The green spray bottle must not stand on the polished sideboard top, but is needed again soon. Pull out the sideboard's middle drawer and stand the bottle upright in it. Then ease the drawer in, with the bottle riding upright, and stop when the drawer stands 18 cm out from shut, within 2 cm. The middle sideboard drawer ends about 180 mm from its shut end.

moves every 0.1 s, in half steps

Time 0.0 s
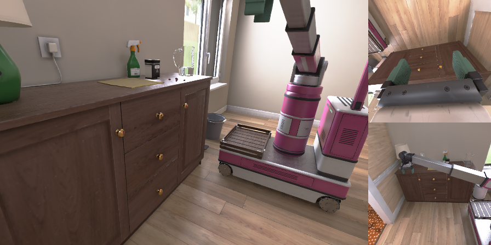C520 R541481376500600500449500414094e557439395

R499496502500500500470
R498502506
R496512511
R491528520502498501500
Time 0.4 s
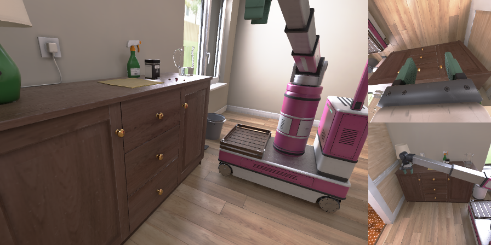C520 R541483377500600500449500414064e557440396

R486548531504494499500
R478566543508490501500
R474578555513482500500
R473580556519476500500
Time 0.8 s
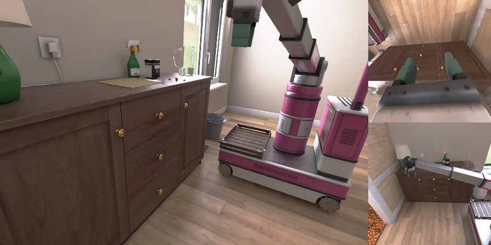C520 R536497386500600506456506410064e554453401

R474574553523472499500
R476568547523472499500
R479564546523470501500
R479562546525470502500
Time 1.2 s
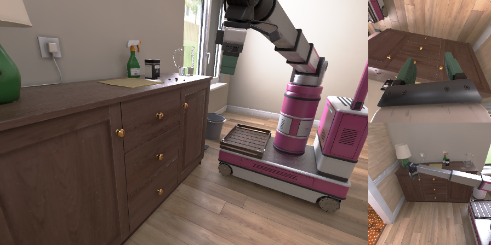C520 R531513396497597523475521405064e550469403

R477562545525470502500
R477562545523472499500
R477562545523472499500
R477560545525470502500
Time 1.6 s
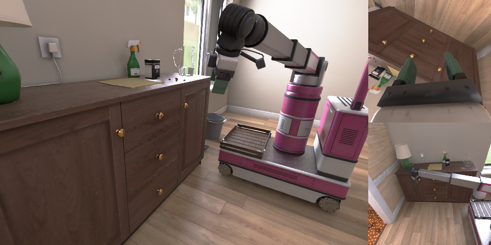C520 R526529406489591540498540408064e549484405

R478562543525470502500
R478560543523470499500
R478562543523470499500
R476560543523470501500
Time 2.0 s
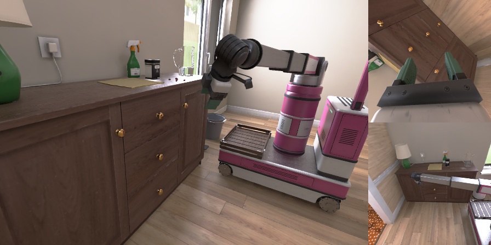C520 R521543415479583552518556419064e549501407

R476562541525472502500
R476560541525472502500
R478560541523470499500
R478560543523470499500
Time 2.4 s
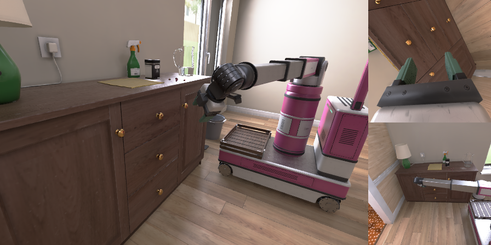C520 R516556424466572560534569436064e550518412

R476560541523470501500
R476562541523470501500
R476560541523472499500
R474562540523472499500
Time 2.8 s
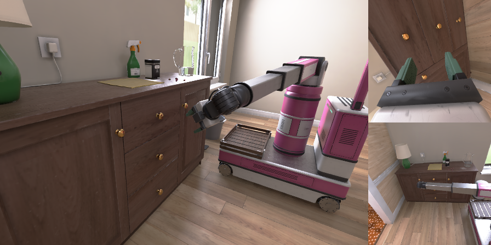C520 R511570432453562563546578458064e552535418

R474560540523470501500
R476560541523470501500
R477560539523470499500
R477562537525470500500
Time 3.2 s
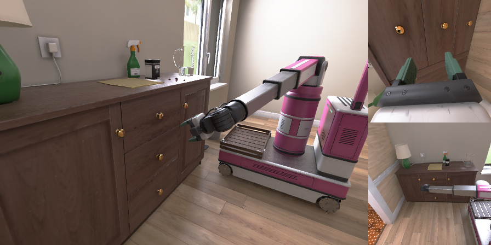C520 R506582440441552562552583480064e553552427

R477562539525470502500
R477560539523470501500
R477560539523472499500
R477562537523472499500
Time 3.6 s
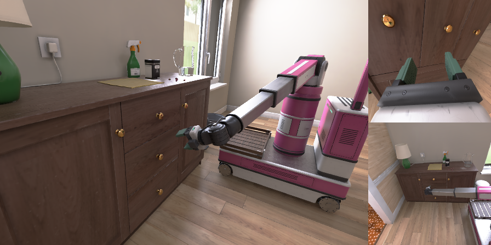C520 R501596448428541556553584507064e555570437

R476562534523470501500
R477562537523470501500
R477562537523470499500
R477564537523470499500
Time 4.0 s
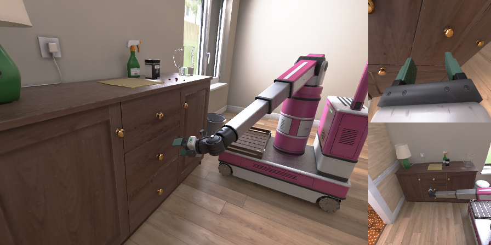C520 R495612456415531543548580536064e555586449

R477566539523470499500
R474572542521472500500
R473580544519476500500
R474580546515482499500
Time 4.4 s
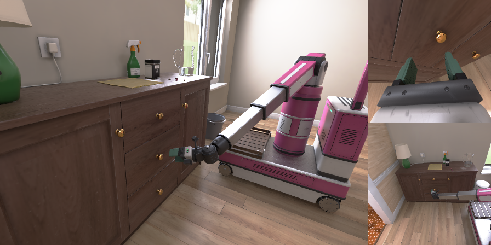C520 R490629465408525530539573557064e554604462

R478570541511488499500
R483552532504494499500
R489534522
R494516511500500500500
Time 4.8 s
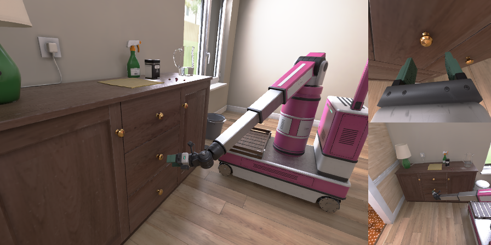C520 R486639471407525527536571561064e551615470

hold
R499498502
hold
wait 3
R499494502
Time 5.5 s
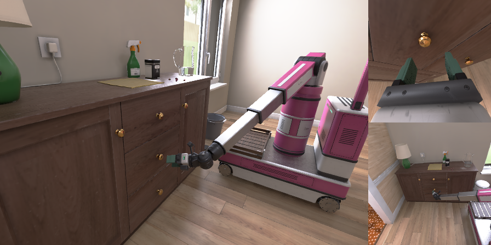C520 R486640471407524527536571561064e551616470

hold
hold
R499496502
R491496503
R479494508
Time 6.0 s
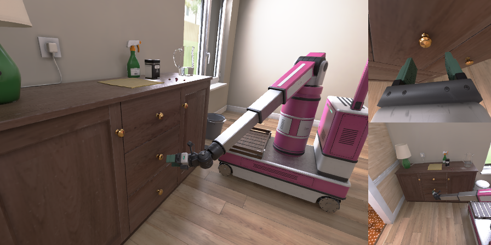C520 R486639472407525527536571561064e550616471

R459494516
R446492523
R447494521
R458494520
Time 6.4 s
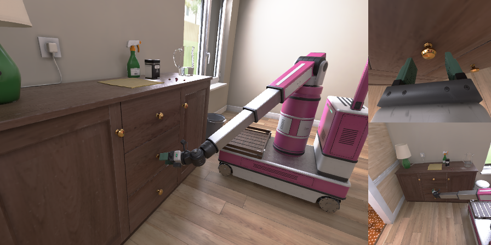C520 R476639475407525527536571561064e541615474

R469496517
R479498514
R489498507
hold
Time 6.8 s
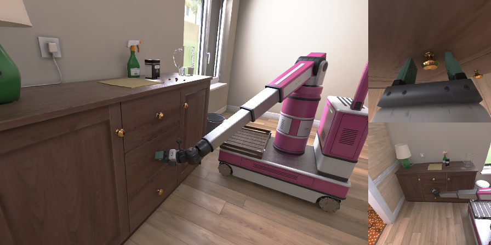C520 R471639478407525527536571561064e536615476

R499496502500500500460
R499498502500500500460
R499498502500500500460
R499494497499498502467
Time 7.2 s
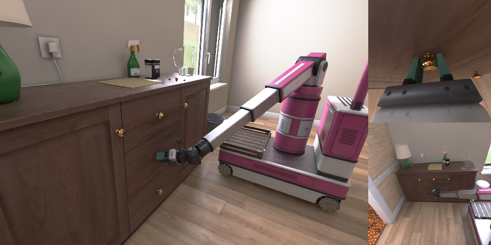C520 R471639479407524527536571561034e536616476

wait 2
R503494497
R508494494
R514494490
R522494484
R535494478
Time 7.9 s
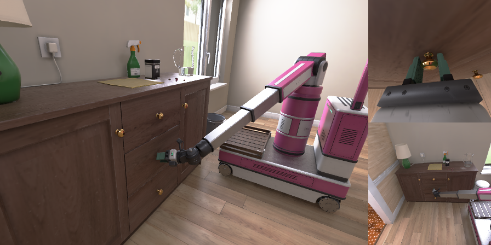C520 R472639478407524528536571561034e536616476

R545494472
R555494465
R565494460
R576494455
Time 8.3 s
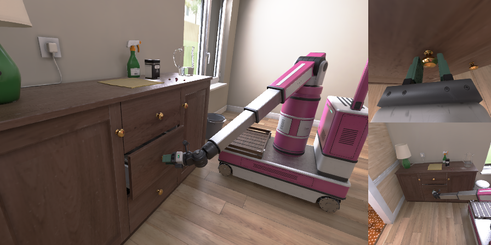C520 R481639472407524528536571561034e544616472

R581494451
R589494445
R594494444
R594494442
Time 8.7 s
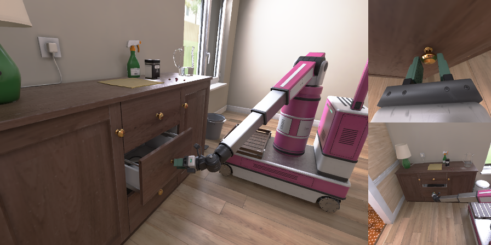C520 R495639464407524528536571561034e558615464

R594494444
R594494444
R594494444
R594494444
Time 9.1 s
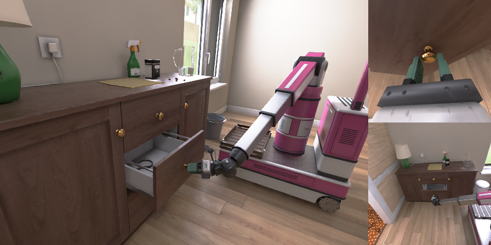C520 R513639453407524528536571561034e574615456

R591494446
R583494451
R571494458
R552494469
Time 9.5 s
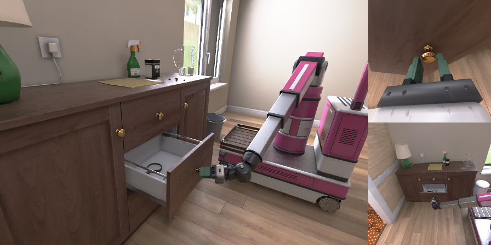C520 R527639445407524527536571561034e587615448

R537494478
R523494487
hold
hold
hold
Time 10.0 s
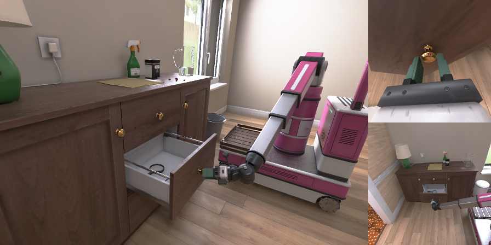C520 R529639444407524527536571561034e590615447

R513494492498500499534
hold
hold
hold
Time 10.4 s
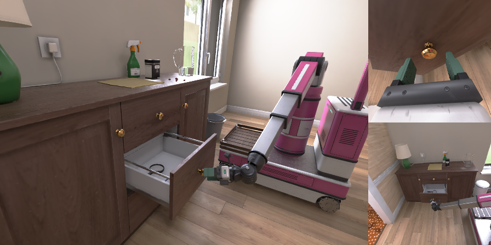C520 R531638442407524527536571561068e592614446

R504496499
R513496494
R528494484
R547492473
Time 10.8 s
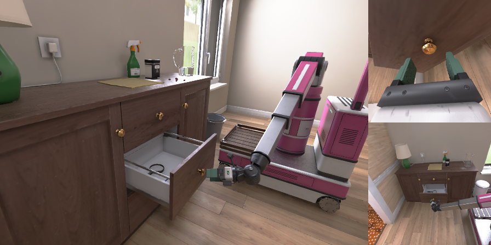C520 R535638440407524527536571561068e595614444

R550478474
R540456486
R525430500
R515410511497502497500
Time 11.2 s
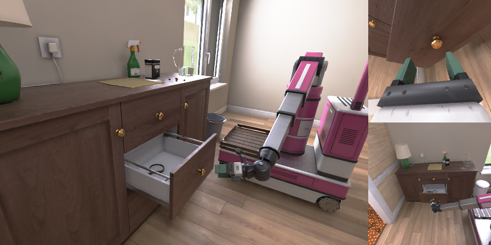C520 R543630437407524527536571560068e603606442

R507396517495506496500
R504390520494508494500
R501388521490510492500
R498390527488510492500
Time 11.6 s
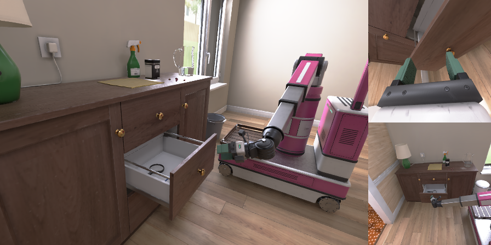C520 R544608441410530531543572554068e603583444

R492394531486512491500
R486396536485514489500
R481398538485516489500
R476400543485516489500
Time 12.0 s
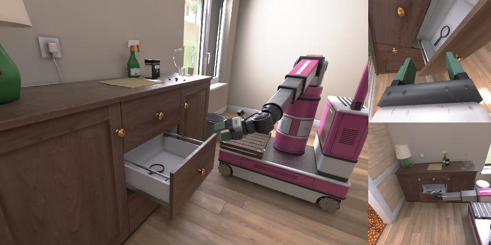C520 R541583449417542536555573540068e599559449

R467404548485516489500
R462408551485514489500
R457414553485514489500
R452418556485514489500
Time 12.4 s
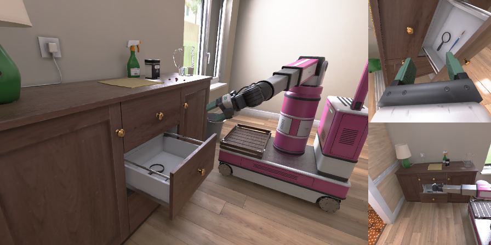C520 R534567458424553539564572527068e589537457

R447424560485516489500
R442430563485516489500
R439434564485514489500
R437436564485514489500
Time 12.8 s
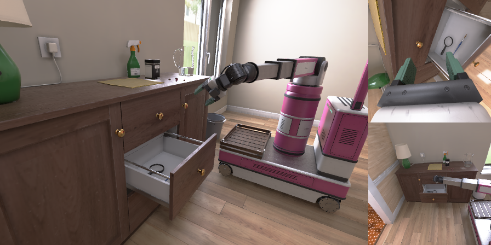C520 R520550473435565540573567509068e574520468

R437436564485516489500
R435436565485516489500
R437438566485514489500
R437438566485514489500
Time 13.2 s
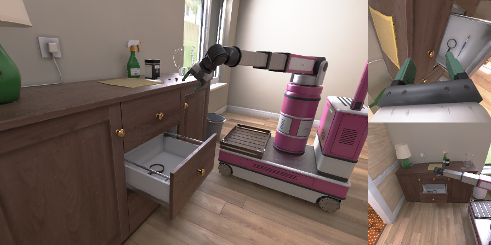C520 R506537487446575538579561493068e556504480

R437438564485516489500
R435438563485516487500
R435438563485516487500
R437438564485514489500
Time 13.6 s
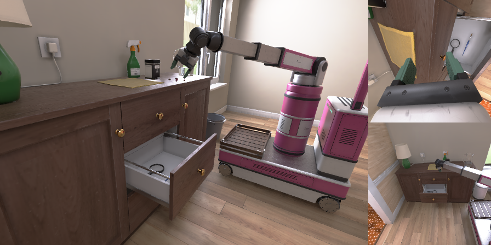C520 R493524500458584535583551477068e538488492

R437438564485514489500
R437436566485516489500
R435436565485516489500
R437438564485514489500
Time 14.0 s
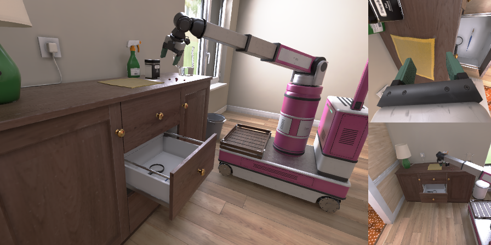C520 R479511513469591529583541463068e520473506

R437438564485514489500
R437436564485516489500
R435436563483516488500
R436438561483514486500
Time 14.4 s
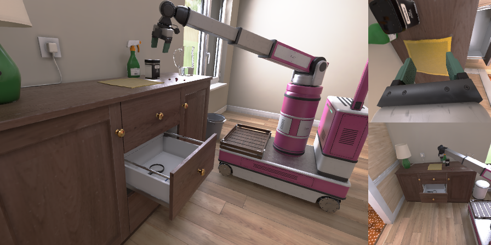C520 R465499527480596520582528449068e501459521

R435438563485514487500
R435440565485516489500
R434446567485516489500
R432450568485514489500
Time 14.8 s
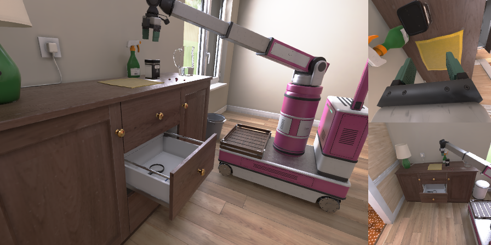C520 R451487540491599511577514438068e482446537

R428458571487514489500
R426466573489512490500
R423472574490510492500
R423478576492508493500
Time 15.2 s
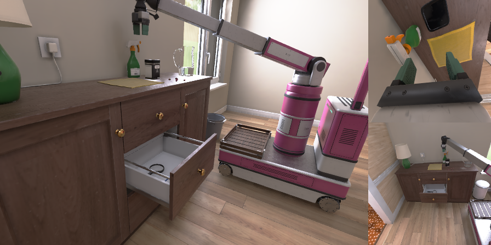C520 R435480556498600503572503431068e463439554

R426486573493506496500
R435494563
R452496552498502499500
R469498532
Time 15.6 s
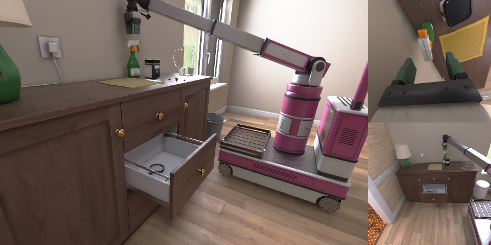C520 R423479568500600500571500429068e448437568

R484498518
R493496508
hold
hold
hold
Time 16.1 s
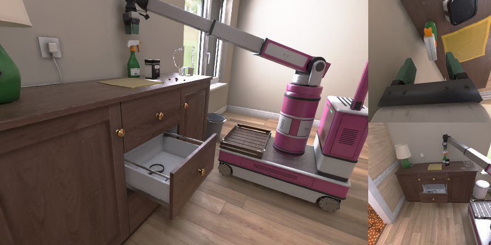C520 R421479569500600500571500429068e445437570

R502506501
R501518498
R499536496
R498548493
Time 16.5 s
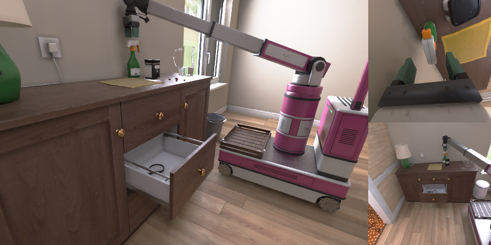C520 R421485568500600500571500429068e445441569

R497550495
R499542497
R500532500
R501520503
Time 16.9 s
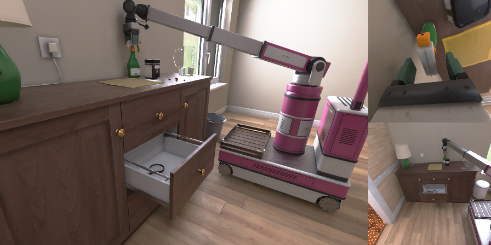C520 R420494567500600500571500429068e445450568

R501510503
hold
R499498502500500500460
R501496503500500500460
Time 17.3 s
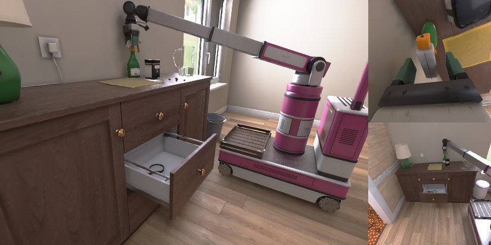C520 R420495567500600500571500429068e445451568

R501496503500500500460
R501498503500500500460
R499498502500500500467
hold
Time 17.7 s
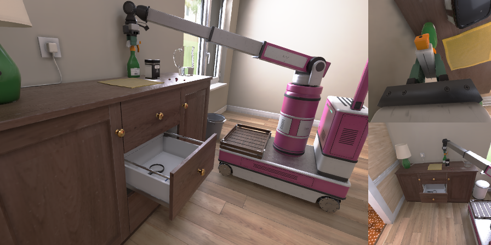C520 R420495567500600500571500429024e445451568

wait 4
R501498503
hold
hold
R499486502
R498472499
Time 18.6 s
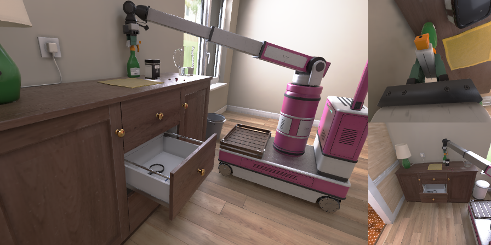C520 R420494567500600500571500429024e445451568

R498448493
R497436482
R493442458500498500500
R491464432500496500500
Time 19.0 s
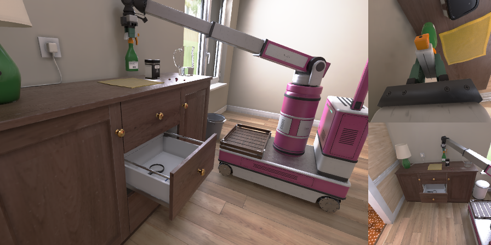C520 R419484561500600500571500430024e444442564

R504482409500490500500
R526490401500484500500
R556494411498476499500
R580496427498468499500
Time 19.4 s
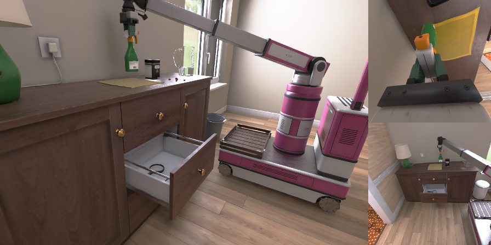C520 R426483541500600500580500441024e448440546

R596496439500464500500
R601494442500464500500
R600494444500464500500
R600496446500464500500
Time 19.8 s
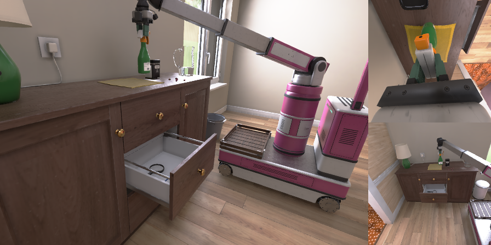C520 R447483528500600500593500464024e469441534

R600496446500464500500
R600496444500464500500
R600496446500464500500
R600496446500464500500
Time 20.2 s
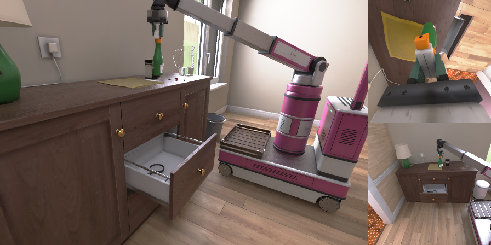C520 R469484516500600500600500491024e490442523

R600496446500462500500
R600496444500462500500
R600496444500464500500
R600496446498464499500
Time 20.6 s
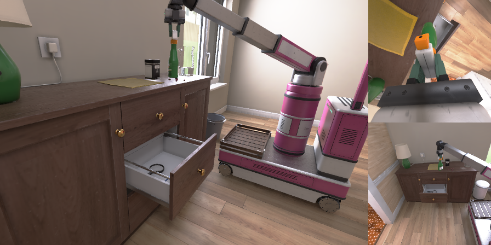C520 R490484504500600500598500518024e510443513

R598502446498464499500
R597510447500464500500
R593528448500464500500
R584548456500464500500
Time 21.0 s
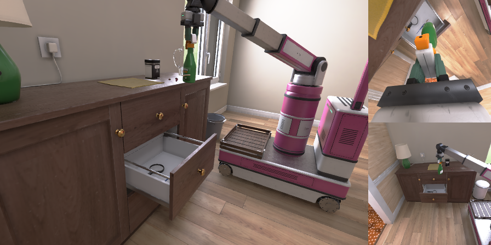C520 R508488493500600500591500541024e530447503

R566570465500464500500
R549586474500464500500
R528598484500464500500
R515604492500462500500
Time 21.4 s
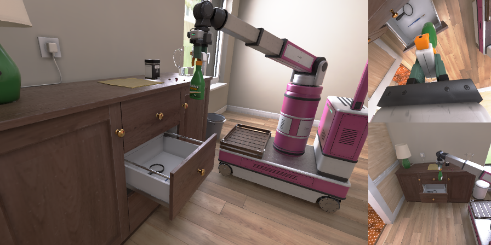C520 R519507487500600500577501564024e541464498

R507606498500464500500
R504606501501466498500
R501606503501470498500
R501604503500476500500
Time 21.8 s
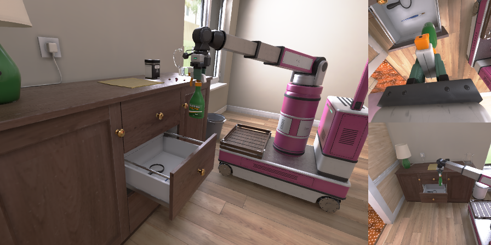C520 R520535486500600500557500583024e542486497

R501594503500484500500
R502578501500490500500
R502552501
R501528503500498500500
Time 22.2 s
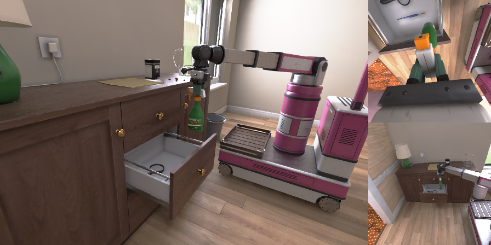C520 R520551486500600500551500586024e543502497

R499510502
R499498502
hold
hold
hold
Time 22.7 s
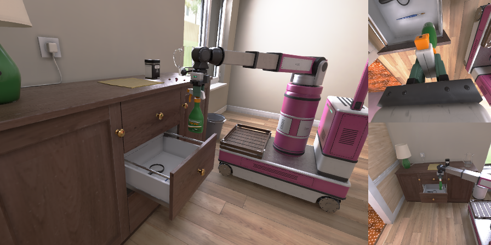C520 R520552486500600500551500586024e543504498

R499504497
R494516492
R489538484
R485560476
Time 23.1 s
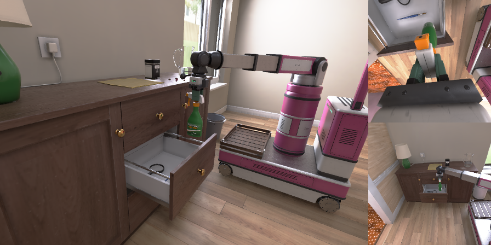C520 R519557484500600500551500586024e541509496

R484580472
R482590471
R485598474
R490602480
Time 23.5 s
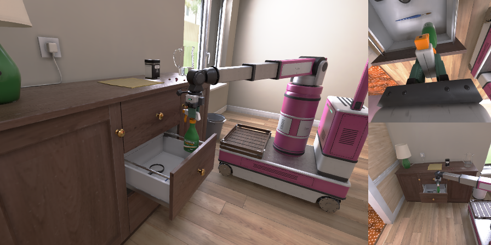C520 R515580477500600500551500586024e538527490

R494602487
R496600494
R498588499
R500570500
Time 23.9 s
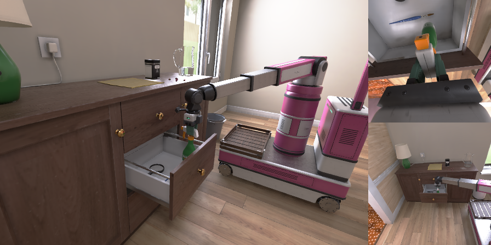C520 R514602476500600500551500586024e536547488

R502548501
R502530501
R499520502
R499514502
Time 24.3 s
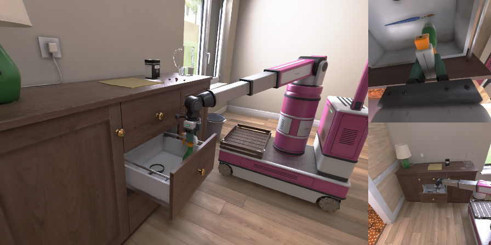C520 R514610476500600500551500586024e536555488

R499504502
hold
hold
R500504500500500500540
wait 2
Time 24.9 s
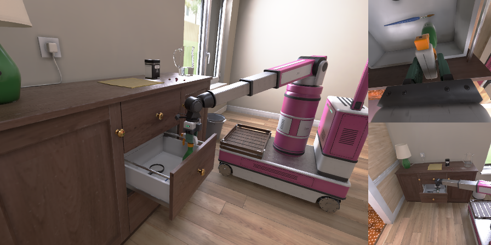C520 R514611476500600500551500586050e536556487

R499502502
hold
hold
R502490501
R502480501
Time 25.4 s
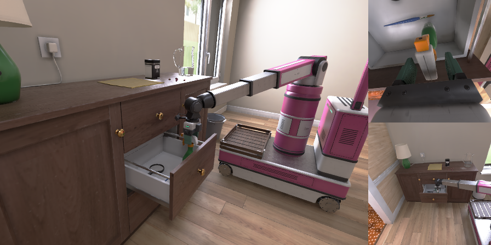C520 R514611476500600500551500586064e536556488

R499462502
R499440502
R505428497499502504500
R511426487499504508500
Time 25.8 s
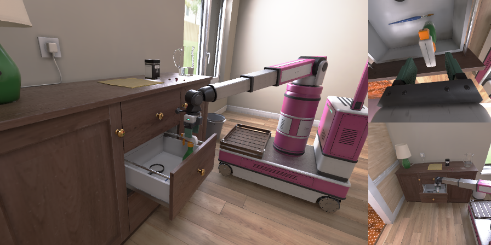C520 R514600476499600500551501586064e537547487

R521442475501506517500
R529464463500508525500
R536484455499510529500
R538496449500512534500
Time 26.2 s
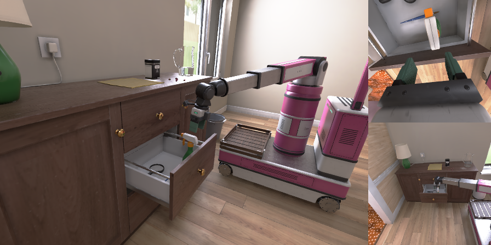C520 R520592468483599501555509583064e550540481

R540502448499512535500
R539502450499512535500
R539504450499512535500
R539510450499512535500
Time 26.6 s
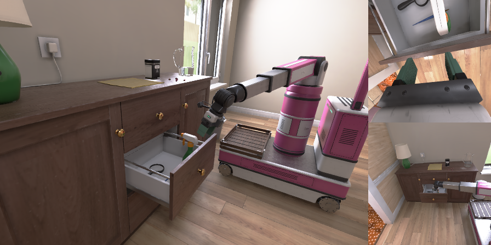C520 R528593457458591503558524577064e569544470

R537518451499512535500
R532524454499512535500
R528532459499512535500
R524540464499512535500
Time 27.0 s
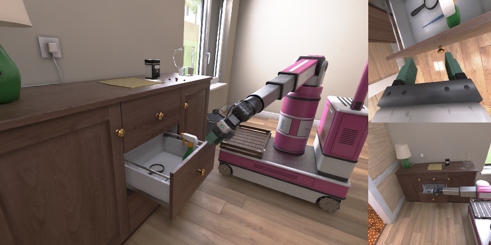C520 R535597448439579507557538573064e585555460

R521546469500512534500
R514552475500514534500
R506556481499514535500
R502560486499512535500
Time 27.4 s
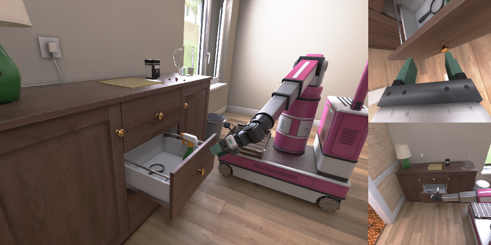C520 R538610441420558515551554567064e594574451

R498560493499512535500
R495560496499512535500
R492564499500512534500
R491572501500512532500
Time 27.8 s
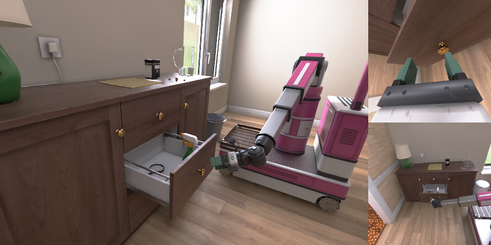C520 R538624440409536522541566563064e597596446

R484572505500510525500
R468562513499506515500
R457540522
R453520527
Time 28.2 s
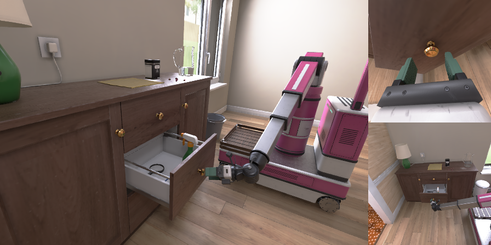C520 R531638442407524527536571561064e592614445

R458504524
R469498517
R482496511
hold
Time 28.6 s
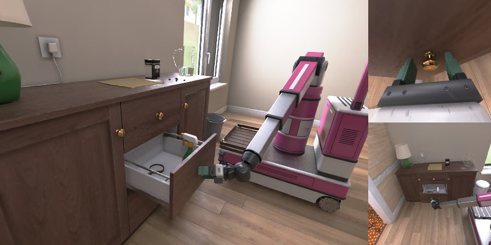C520 R525639446407524527536571561064e586615449

hold
R501498503500500500460
R499498502500500500460
R500496500500500500460
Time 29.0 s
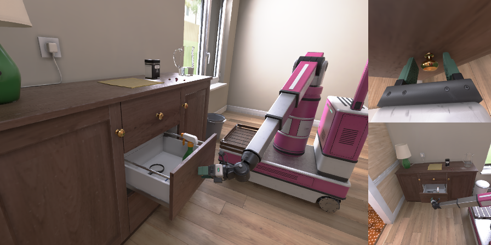C520 R525639446407524527536570561041e586615449

R500496500498500499460
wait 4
R496494501
R492494504
R485494508
R477494512
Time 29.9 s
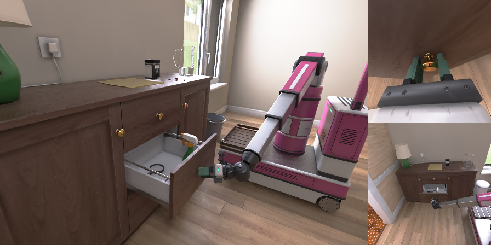C520 R525639446407525527536571561034e586614449

R467494519
R457494524
R451494528
R446494529
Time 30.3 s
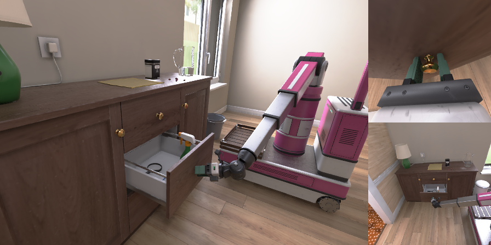C520 R519639449407525526536571561034e581614452

R446494529
R446496529
R451496526
R459496522
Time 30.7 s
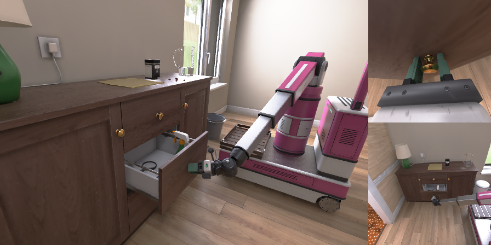C520 R511639454407525527536571561034e574615456

R467496517
R472496514
hold
hold
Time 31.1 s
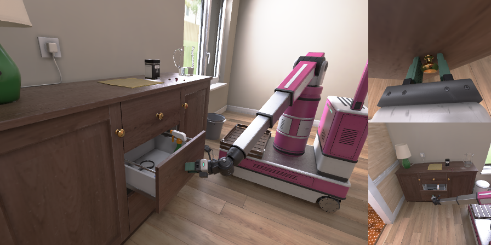C520 R509639456407525527536571561034e571615457

hold
R491496503
R498496499501500503530
hold
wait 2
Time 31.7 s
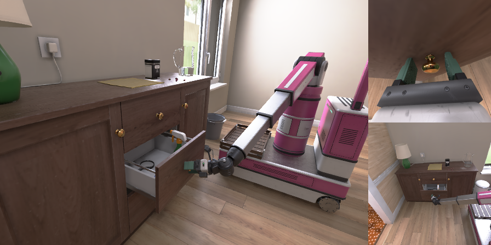C520 R509638455407524527536571561064e571615457

hold
R507498498
R518498491
R536496480
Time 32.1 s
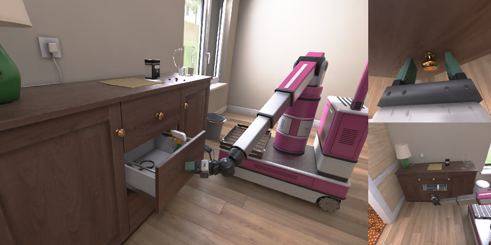C520 R510639455407524527536571561064e573615456

R551492472
R565482462
R572474458
R567468463
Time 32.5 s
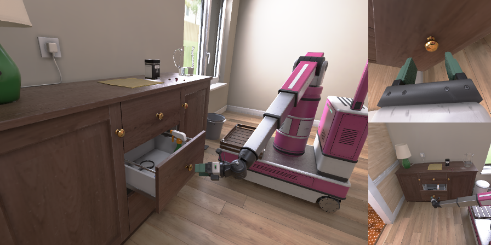C520 R523636447407524527536571561064e585612450

R554468471
R537476478
R521484488
R510490495
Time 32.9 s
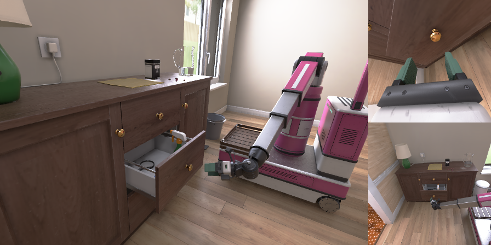C520 R531632442407524527536571561064e593608446

hold
hold
hold
hold
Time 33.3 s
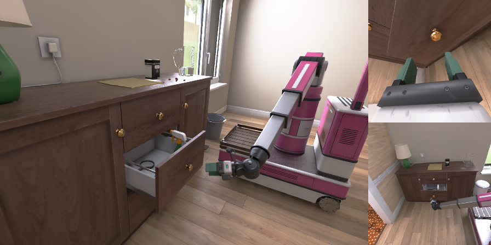C520 R532631442407524527536571561064e593608445

R500498500
hold
hold
hold
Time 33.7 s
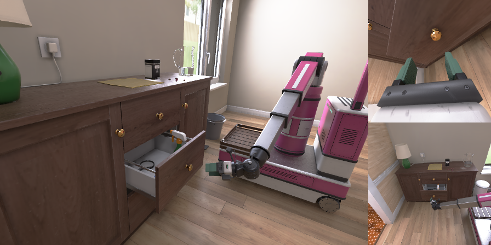C520 R532631442407524527536571561064e593608445

hold
hold
hold
hold
hold
hold
hold
hold
hold
hold
hold
hold
hold
hold
R499496502
done
